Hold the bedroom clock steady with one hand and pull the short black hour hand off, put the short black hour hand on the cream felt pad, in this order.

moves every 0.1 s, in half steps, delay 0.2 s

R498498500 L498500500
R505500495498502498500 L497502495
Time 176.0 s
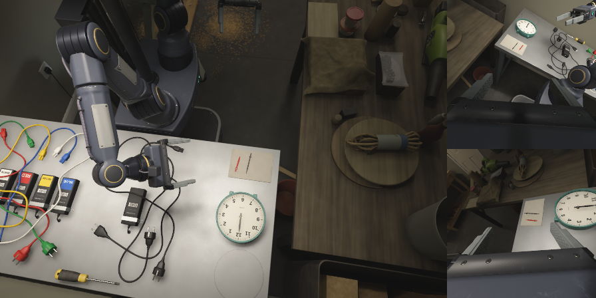C568 R464692316576556532511538408110e408625366 L502678422496562422404476485110e437629507

R517502482496506499500 L496506482500500498500
R535504462491512498500 L494512462497498496500
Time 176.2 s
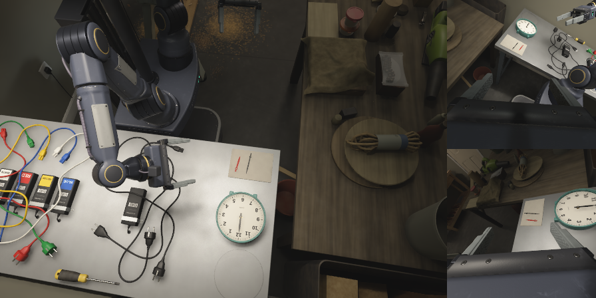C568 R464692316576556532511538408110e408625366 L502678422496562422404476485110e437629507

R553506440485520495491 L494518442495496495500
R566506423482528491500 L491522428495494495500
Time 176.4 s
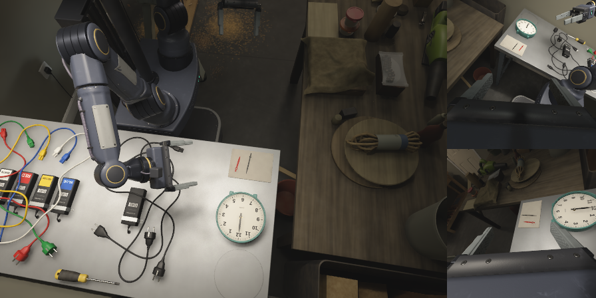C568 R467693313577556529508536407110e408625365 L501679420497562421404476485110e438629507

R572504414482532491492 L490526420495494495496
R570502414484534491500 L492526420494496493500
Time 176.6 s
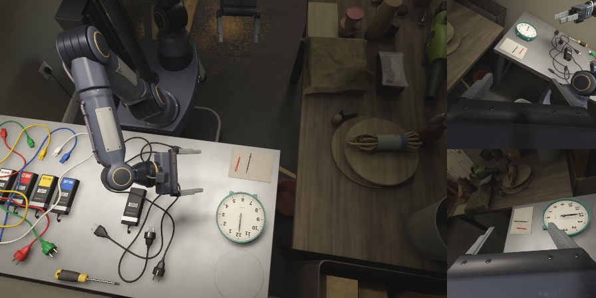C568 R473694306581556519501530405101e408626363 L501681413499560420404478484110e439629505

R569500417486536491493 L491526418494496493495
R563498420488538490500 L490526420493494493500
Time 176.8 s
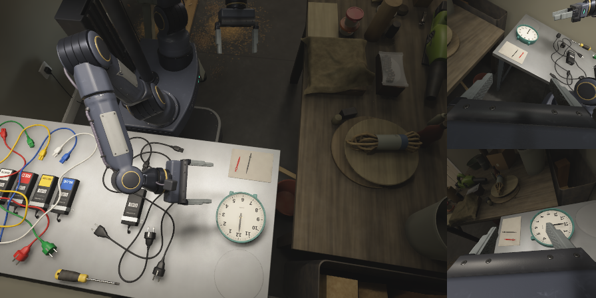C568 R481694297584554507491525404093e409626360 L500684404502559419404479483110e442628502

R558498423490538490493 L490526420493494493500
R553500428492538491500 L492526422494496493500
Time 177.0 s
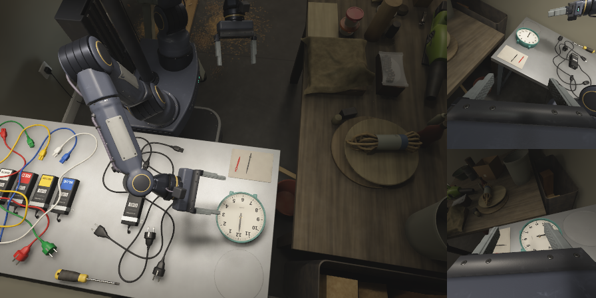C568 R488694288585552493480521404086e410627356 L499687395504557418404481482105e446627498

R547502431496540493493 L492526420494496493497
R540502437499540494500 L492526422493494493500
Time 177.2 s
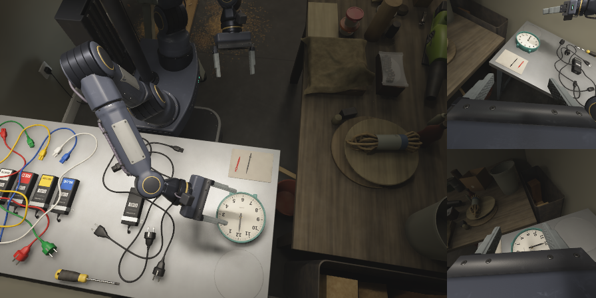C568 R494695280585548480467519407079e412628353 L498690386507555417404483480105e449627494

R533506442501540496492 L492526422493494493500
R526510450503540495500 L492526422493496493500
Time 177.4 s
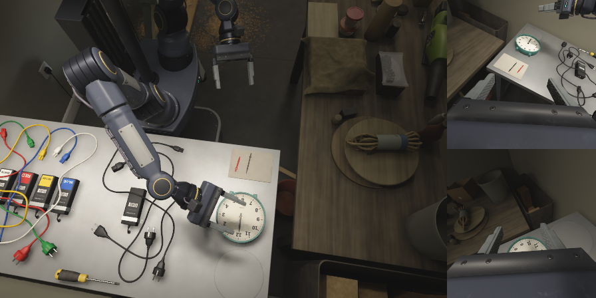C568 R499695272583546468455519413072e414629349 L497693378510554416403485479102e453627488

R522516457505540497493 L492528420494496493497
R516516468506534499500 L493526434495496495500
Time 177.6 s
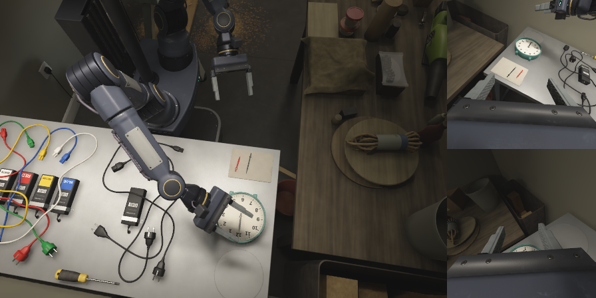C568 R503696266578545457444521420064e415630346 L497696369513551415404487477102e458628482

R508514480506524501500 L494518452495496497500
R504510489506518501500 L499510465
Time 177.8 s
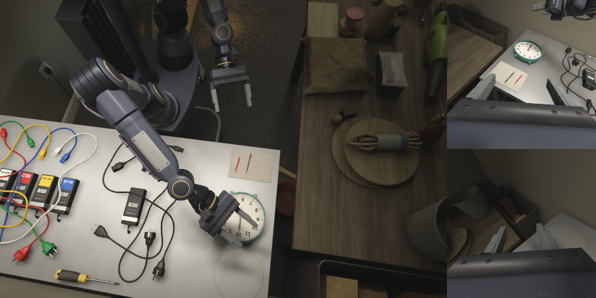C568 R505698262572546447433523429057e417631343 L496700360515550415404488476099e465630477

R502510491506516501500e524500499 L498506468497498496500e560540486
R500512490506518501493e538498508 L495508466497498496500e560542482
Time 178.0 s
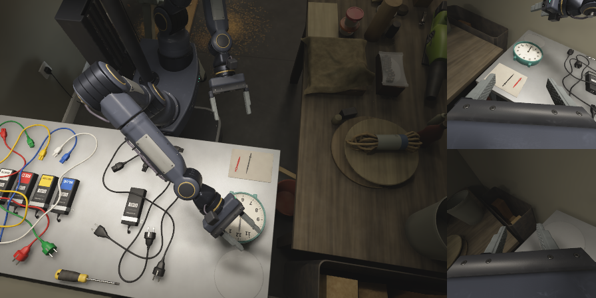C568 R506700260567548443428524435057e419632341 L496702356516549414404489475099e476635475

R505512495506516501500e546496515 L497510466495498497500e550540475
R501514496507518503500e549496519 L496512462495498497500e540538467
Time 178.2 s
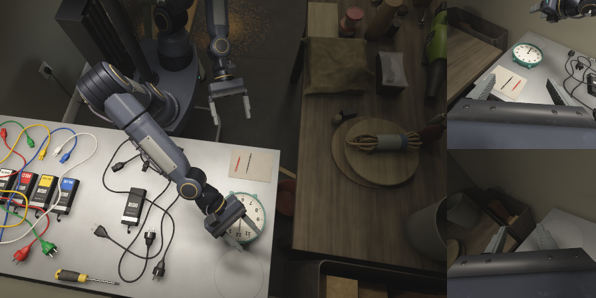C568 R506702258563549441424526440051e421632341 L495703352518548414404490475099e481639473

R499516496507518503500 L494514460495498497500e536536464
R500518498509520502493 L494516458495498497497e532538457
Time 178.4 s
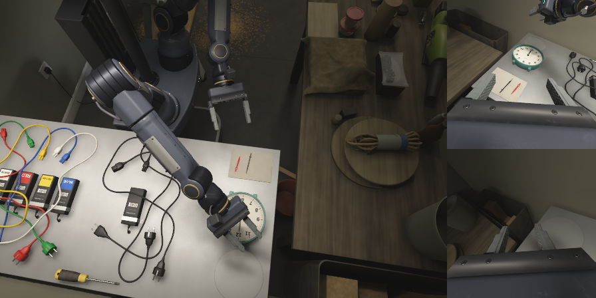C568 R507703258560551438420527446050e426632343 L495704348519547414404490474099e487643471

R498528500513524505500 L493522444495496495500e533546442
R495536505516530509492 L494528432495496495495e530556428
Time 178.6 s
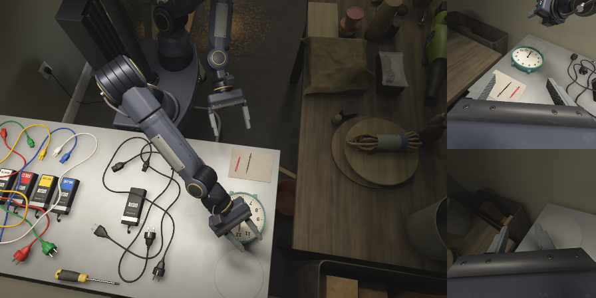C568 R507706257555554436417527452044e431632345 L495706343520545413404491473099e490647467

R492544512520532510500 L494534422494496493500
R492542522521530512495 L495532425494494493500
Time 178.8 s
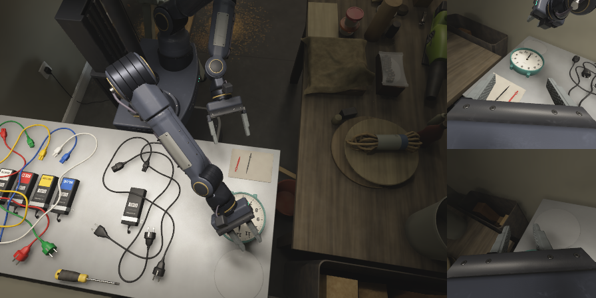C568 R507709257547559434412528462037e436632347 L494709337522543413404493472099e494651461

R487544527523528514500 L493532426494494493500
R487544537524526516500 L495534425493496493500
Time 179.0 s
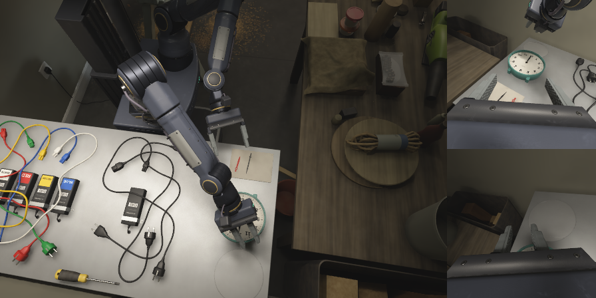C568 R506714258537565434407527475030e442633349 L494713328524541412405494471094e496658453

R484544542524524518500e516510489 L497538427493496493500
R485540548524522518500e513510485 L500538429495496495500
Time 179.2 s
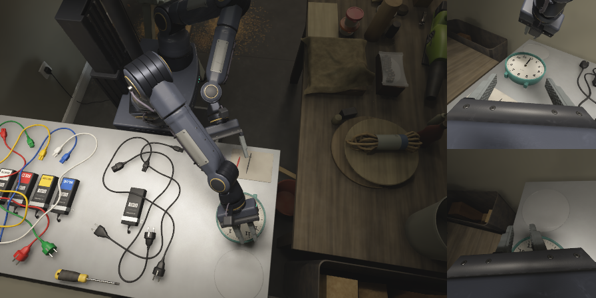C568 R505719261527573437404524486030e446634349 L494716320527539412405496469094e497663444

R482536551524522520500e513512485 L500538429495496495500
R483532555524518520500e513512485 L499538435494496493500
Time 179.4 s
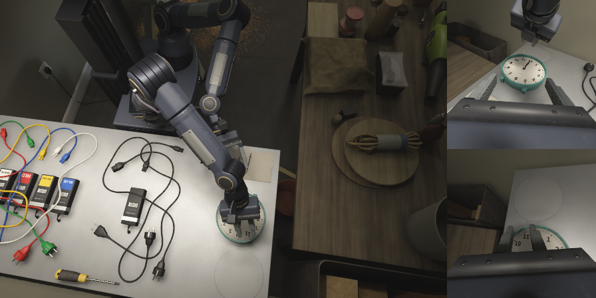C568 R504724266516579442402518497030e448635349 L494721312529536412406497467094e497670436

R486524550522514516500e512510489 L501536447494496493500
R486516542517512513500e513508493 L502528459495496495500
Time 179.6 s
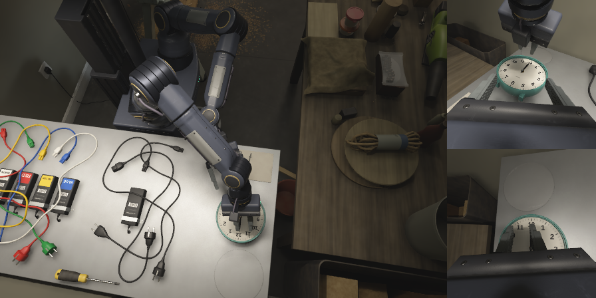C568 R502728271506585448401511506030e449636347 L494725304531535411406498466094e495676429

R490510531512508510500e509508494 L501518475
R493506518507504507500e505506493 L500510488
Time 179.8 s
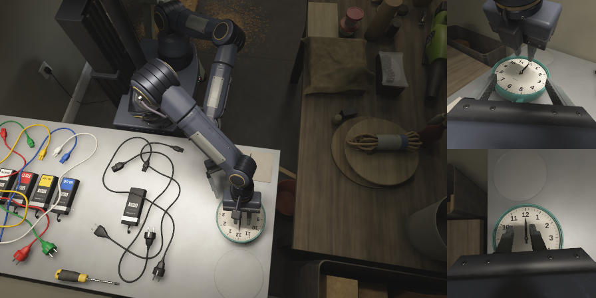C568 R501730276499589454401505511030e450637346 L494729298533532411406500465094e493682423

R496502509 L501504496
hold
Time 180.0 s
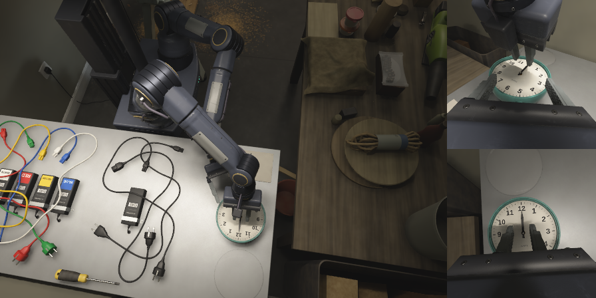C568 R500731279495591458401501514030e450637346 L494731296534531411407500464094e491685420

hold
hold
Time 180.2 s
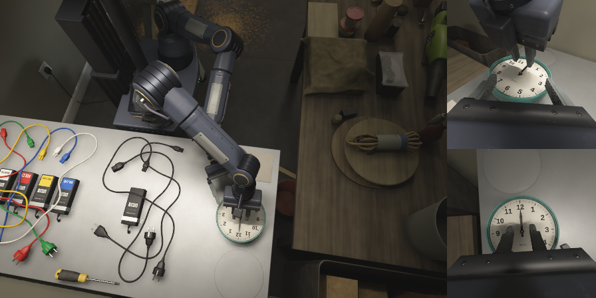C568 R500732279494591459401500514030e451637345 L495731295534531411407500464094e491686420

hold
L496496503
R496496503 L496494503
hold
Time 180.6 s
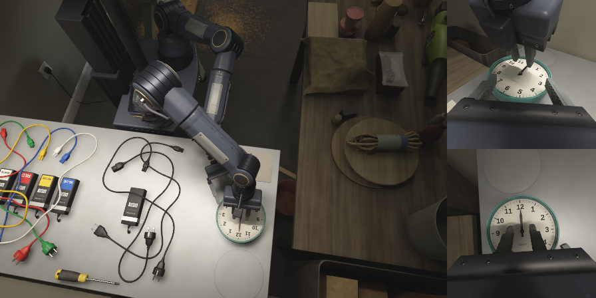C568 R500732279494591459401500514030e451637345 L495731295534531411407500464094e491686419

hold
hold
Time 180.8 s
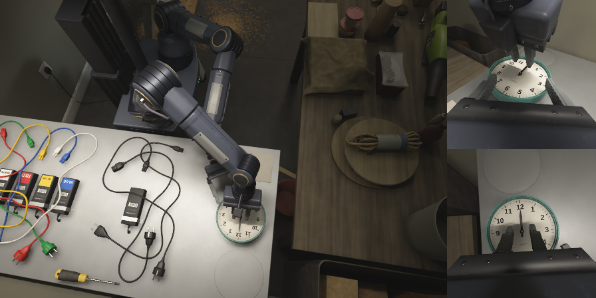C568 R500732279494591459401500514030e450637345 L495731295534531411407500464094e491686420

R500506502500500500496 L499508504
R501514504500500500491 L499516504498500498500
R501522504 L500522502
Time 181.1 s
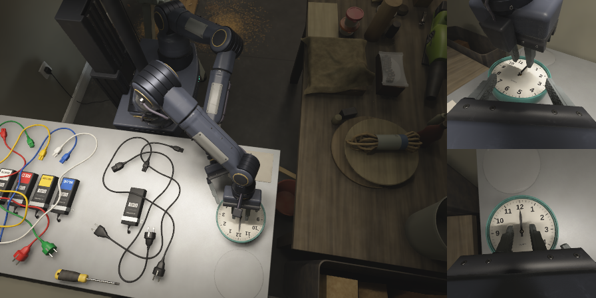C568 R500732279494591459401500514030e450637346 L494731295534531411407500464094e491686420

R500524502500500500487 L500520502
R500522502 L501516504
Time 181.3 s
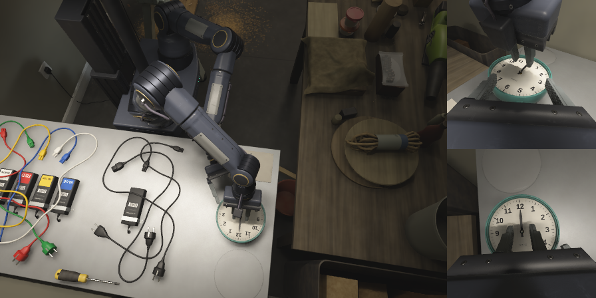C568 R500733280494591459401500514030e451638345 L495733296534531411407500464094e491687420

R498518502e506508491 L499514504
R498512502e500506488 L498512502
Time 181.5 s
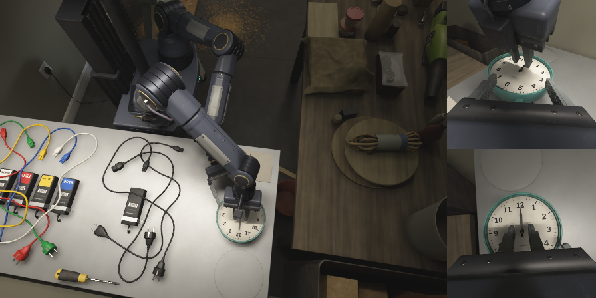C568 R500736280494591459401500514018e453639345 L495735296534530411407500464094e492690419

R498508500e498506488 L498514502
L498514502
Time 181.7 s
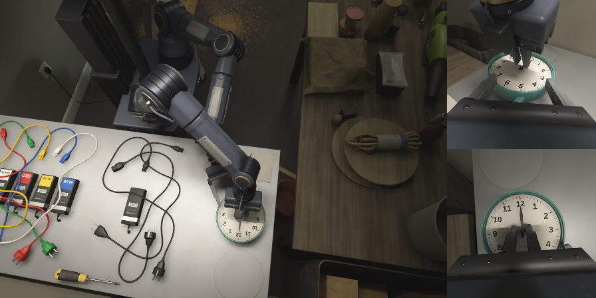C568 R500738280494591459401500514017e454640344 L495736296534530411407500464094e492691419

hold
hold
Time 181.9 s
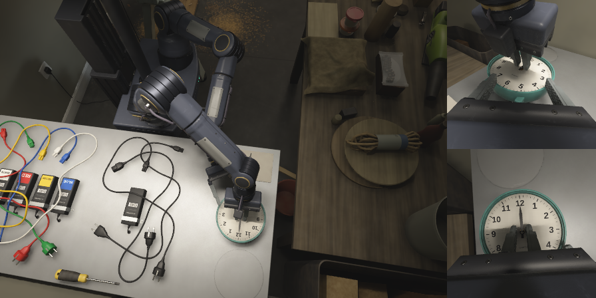C568 R500739280494591459401500514017e453640343 L495736296535529411407500464094e492691419

hold
hold
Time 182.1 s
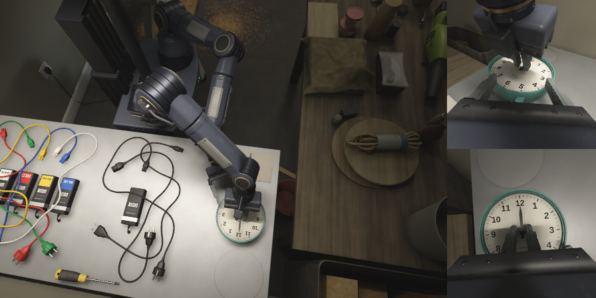C568 R500740280494591459401500514017e453640343 L495736296535529411407500464094e492692419

R500498502500500500493
hold
R498498502500500500493
R498498500
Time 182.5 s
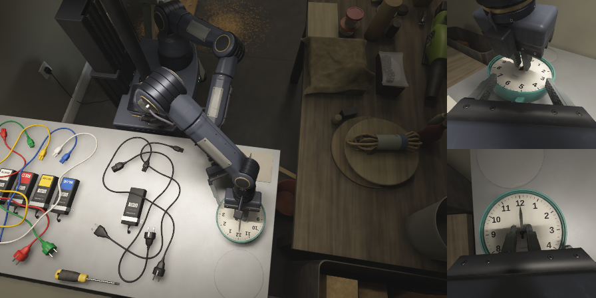C568 R500740280494591459401500514017e453640343 L495736296535528411407500464094e493692419

hold
R500498502500500498496
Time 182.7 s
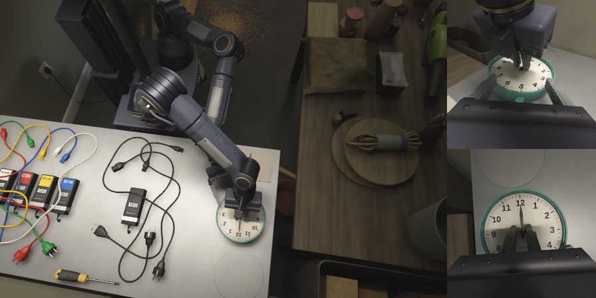C568 R500740280494591459401500514015e453640343 L495736296535528411407500464094e493692419

hold
hold
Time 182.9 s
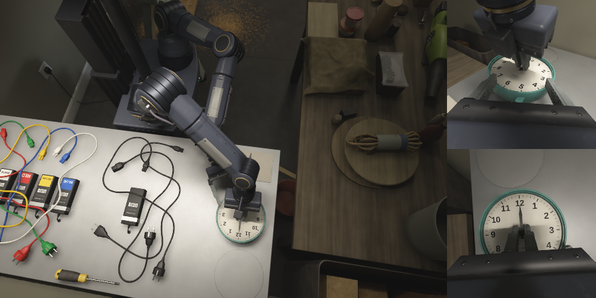C568 R500740280494591459401499514010e453640343 L495736296535528411407500464094e493692419

hold
hold
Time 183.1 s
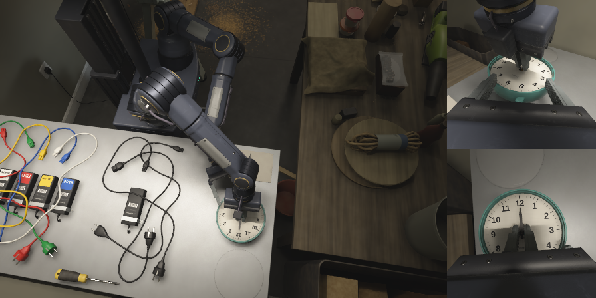C568 R500740280494591459401500514010e453640343 L495736296535528411407500464094e493692419

hold
hold
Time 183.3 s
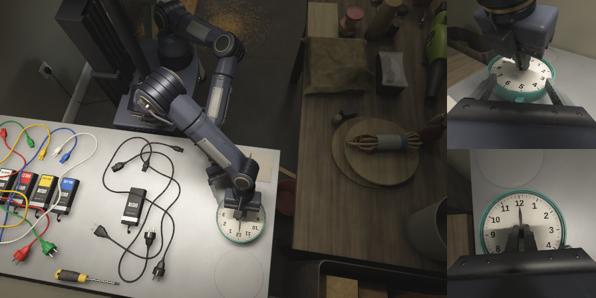C568 R500740280494591459401500514009e453640343 L495736296535528411407500464094e493692419

R500498502500500500497
R500496502
R500494502
R500490502
R500486502
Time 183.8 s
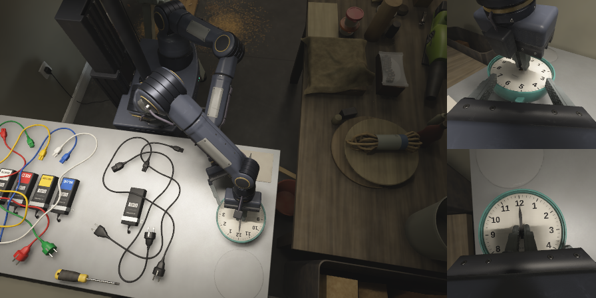C568 R500740280494591459401500514009e453640343 L495736296535528411407500464094e493692419

R500484502
R498480500
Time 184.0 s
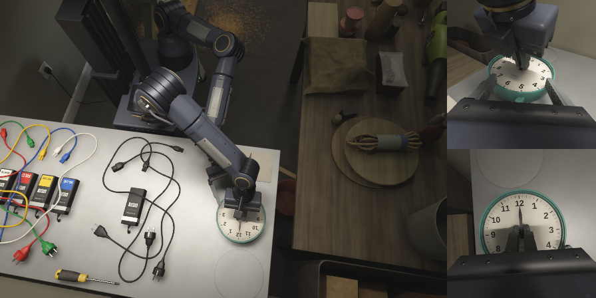C568 R500739280494591459401500514009e453640343 L495736296535528411407500464094e493692419

R498472500
R498470502
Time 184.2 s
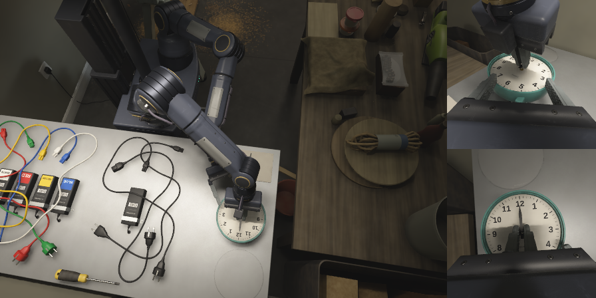C568 R500738280494591459401500514009e452640343 L495736296535528411407500464094e493692419

R498470502
R498474502
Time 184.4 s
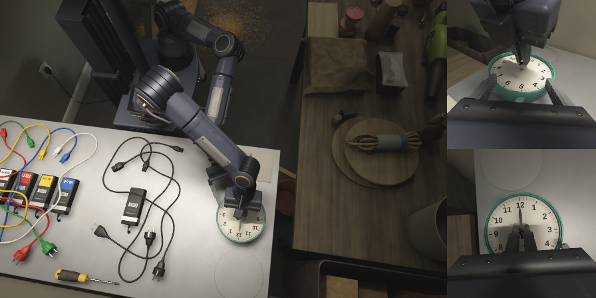C568 R500735279494591459401500514009e451639343 L495736296535528411407500464094e493692419

R498484502
hold
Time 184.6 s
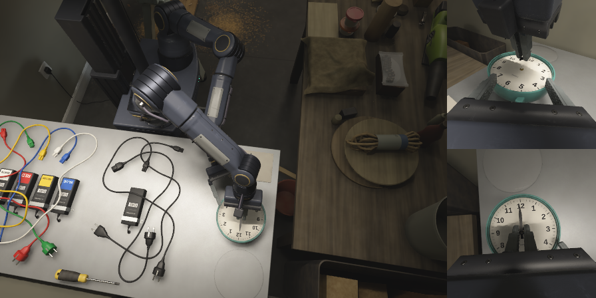C568 R500732280494591459401500514009e450638344 L495736296535528411407500464094e493692419

hold
R502496508 L495498505
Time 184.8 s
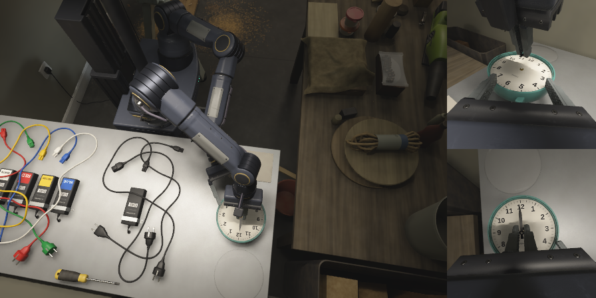C568 R500730280494591459401500514009e449638344 L495736296535528411407500464094e493692419

R506494519 L493482514
R512490536 L486460540
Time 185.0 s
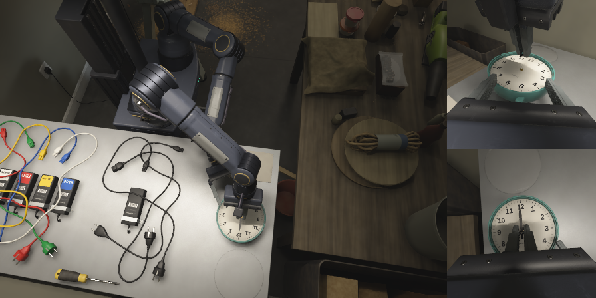C568 R500730280494591459401500514009e449638344 L495736296535528411407500464094e493692419

R517486556 L478448572
R523488575 L470454594
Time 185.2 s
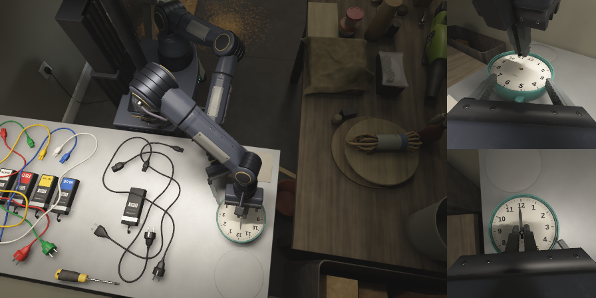C568 R501730281494591459401500514009e449637344 L495735297534530411407500464094e493690420

R528492588 L468466603500500500504
R531496594 L467474607
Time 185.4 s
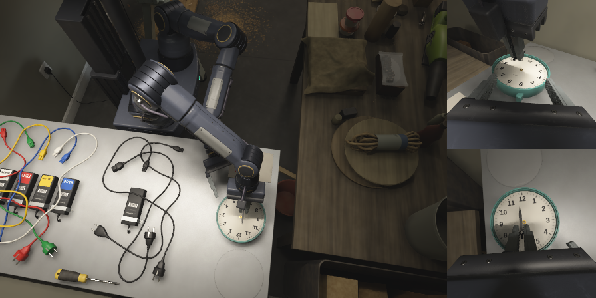C568 R503729286494591459401500514009e448636346 L492730304534530411407500464094e495684426

R535500599 L466478611500500500507
R533508599 L465480609
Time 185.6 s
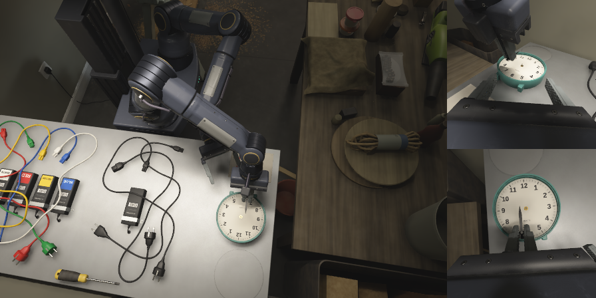C568 R506728295494591459401500514009e448635349 L489726314534530411407500464094e499679433

R532514598 L465482609500500500510e509458564
R531526594 L466482611e505458564
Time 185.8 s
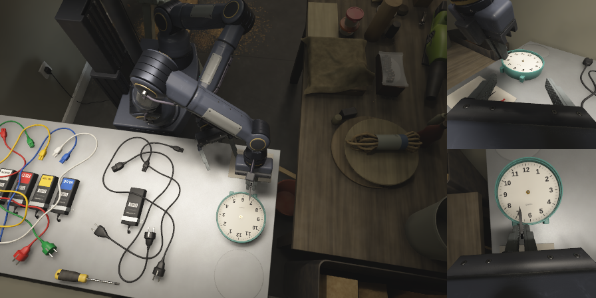C568 R510728306494591459401500514009e449635352 L486724326534530411407500464094e501675440

R530538586 L467482607500500500513
R524550569e546516536 L471484596
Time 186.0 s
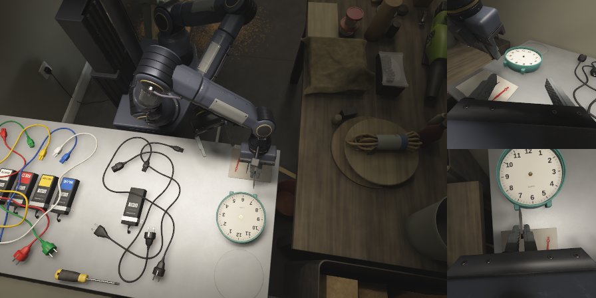C568 R514729316494591459401500514009e452635355 L482722337534530411407500464094e503670447

R516556550 L473486585500498500503
R506544527 L479490559
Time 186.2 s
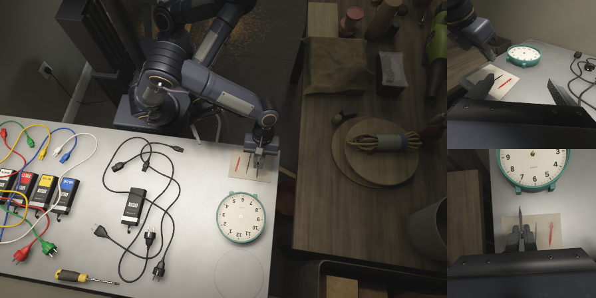C568 R517733325494591459401500514009e457636358 L479720349534530411407500464107e503666454

R500530510 L487494535
R498522502 L493496516
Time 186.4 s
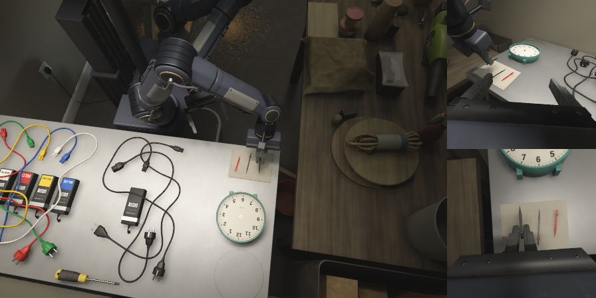C568 R519740331494591459401500514009e462638362 L476719358534530411407500464110e503663460

R498518500 L497498507
R498512500
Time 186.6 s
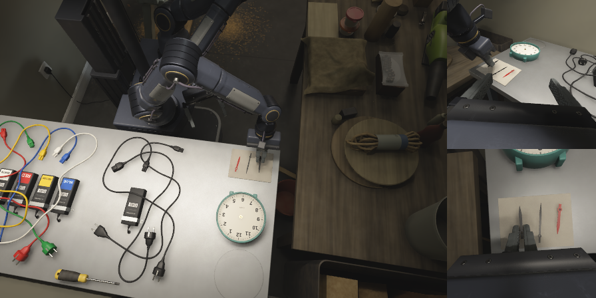C568 R519743332494591459401500514009e464639363 L474718362535530411407500464110e502662462

R498506500
R498502502
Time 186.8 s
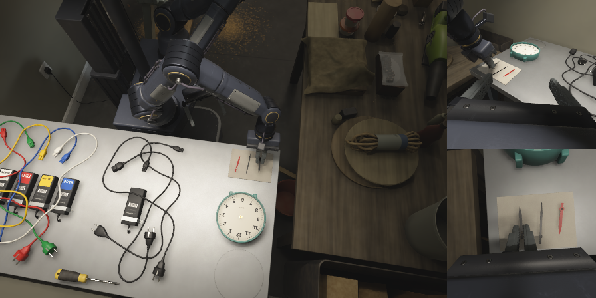C568 R519745332494591459401500514009e465640363 L474718363535530411407500464110e502662462

hold
hold
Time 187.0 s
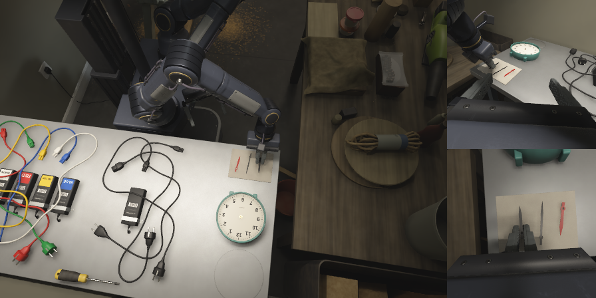C568 R519746332494591459401500514009e465640363 L474718363535530411407500464110e502662462

hold
R500498500500500500515
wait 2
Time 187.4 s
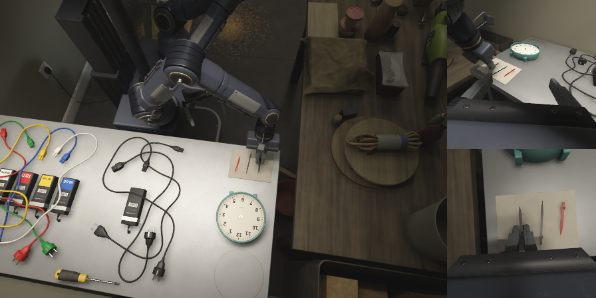C568 R519747332494591459401500514009e465640363 L474718363535530411407500464110e502662462

hold
hold
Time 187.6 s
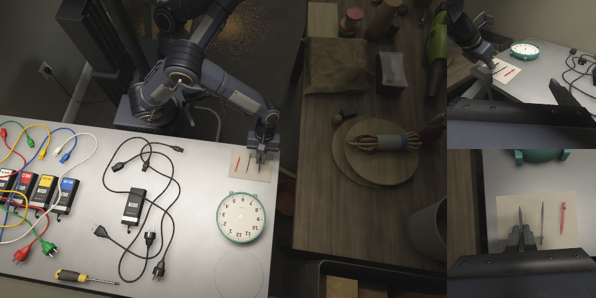C568 R520747332494591459401500514011e466640363 L474718363535530411407500464110e502662462

hold
R498494502
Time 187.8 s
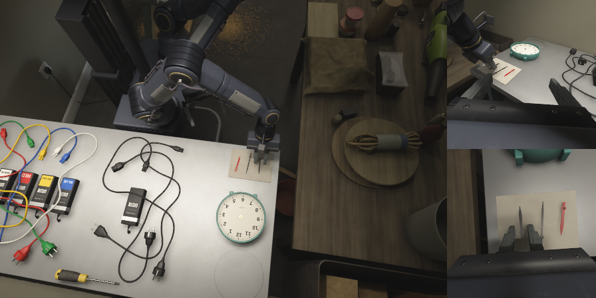C568 R520747332494591459401500514024e466640363 L474718363535530411407500464110e502662462

R498486502
R499468506500500500518
R498450511
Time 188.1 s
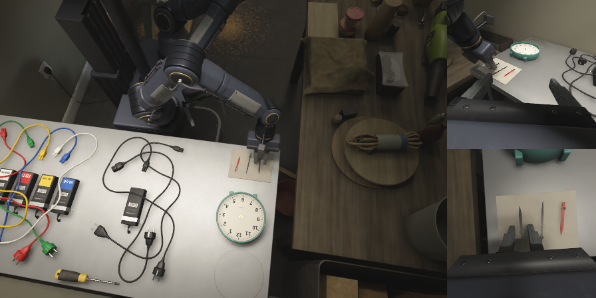C568 R520746332494591459401500514024e465640363 L474718363535530411407500464110e502662462

R500434518500500500540
R502424530500500500540
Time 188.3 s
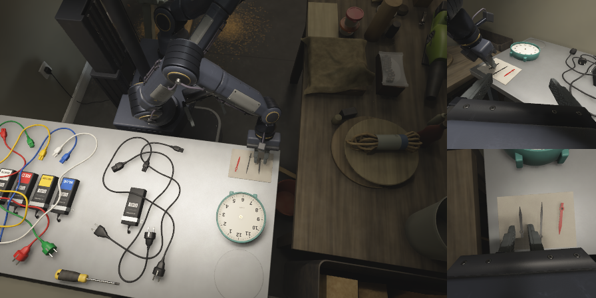C568 R520743332494591459401500514024e464639363 L474718363535530411407500464110e502662462

R504422538498500500540
R505426544498500500540
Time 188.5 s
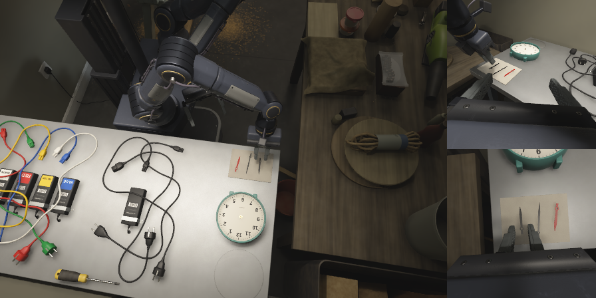C568 R520737334494591459401500514030e460637363 L474718363535530411407500464110e502662462

R504440540500500500540
R502460530500500500537
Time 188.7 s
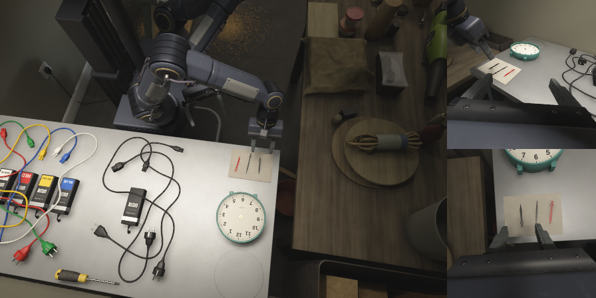C568 R520729338494591459401500514059e457635363 L474718363535530411407500464110e502662462

R499478516
R500490508
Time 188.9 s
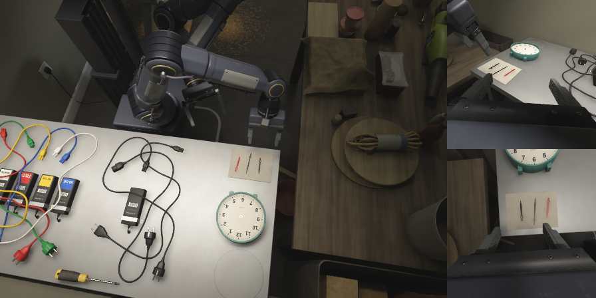C568 R521722342494591459401500514088e454633364 L474718363535530411407500464110e502662462

hold
hold
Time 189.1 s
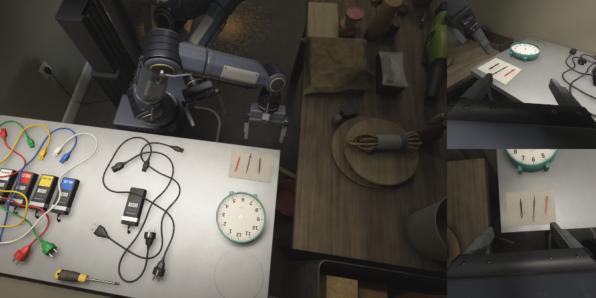C568 R521719344494591459401500514110e454633365 L474718363535530411407500464110e502662462

hold
hold
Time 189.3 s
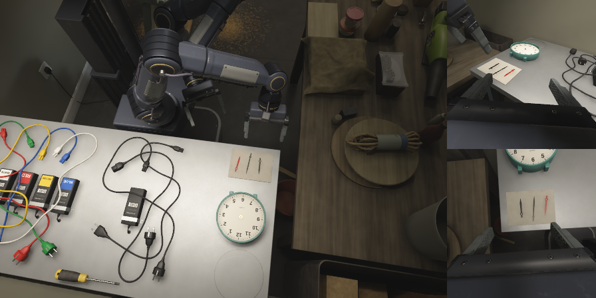C568 R521719344494591459401500514110e454633365 L474718363535530411407500464110e502662462

hold
hold
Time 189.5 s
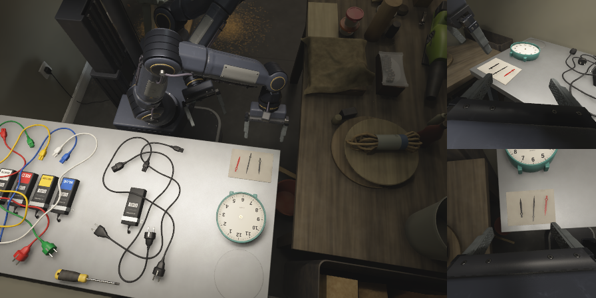C568 R521719344494591459401500514110e454633365 L474718363535530411407500464110e502662462

hold
hold
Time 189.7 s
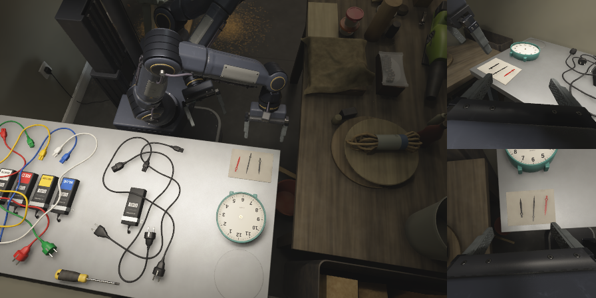C568 R521719344494591459401500514110e454633365 L474718363535530411407500464110e502662462

hold
hold
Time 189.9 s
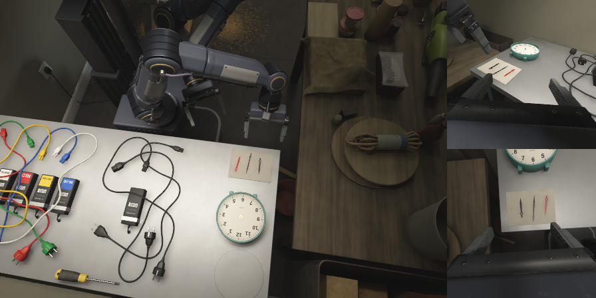C568 R521719344494591459401500514110e454633365 L474718363535530411407500464110e502662462

done
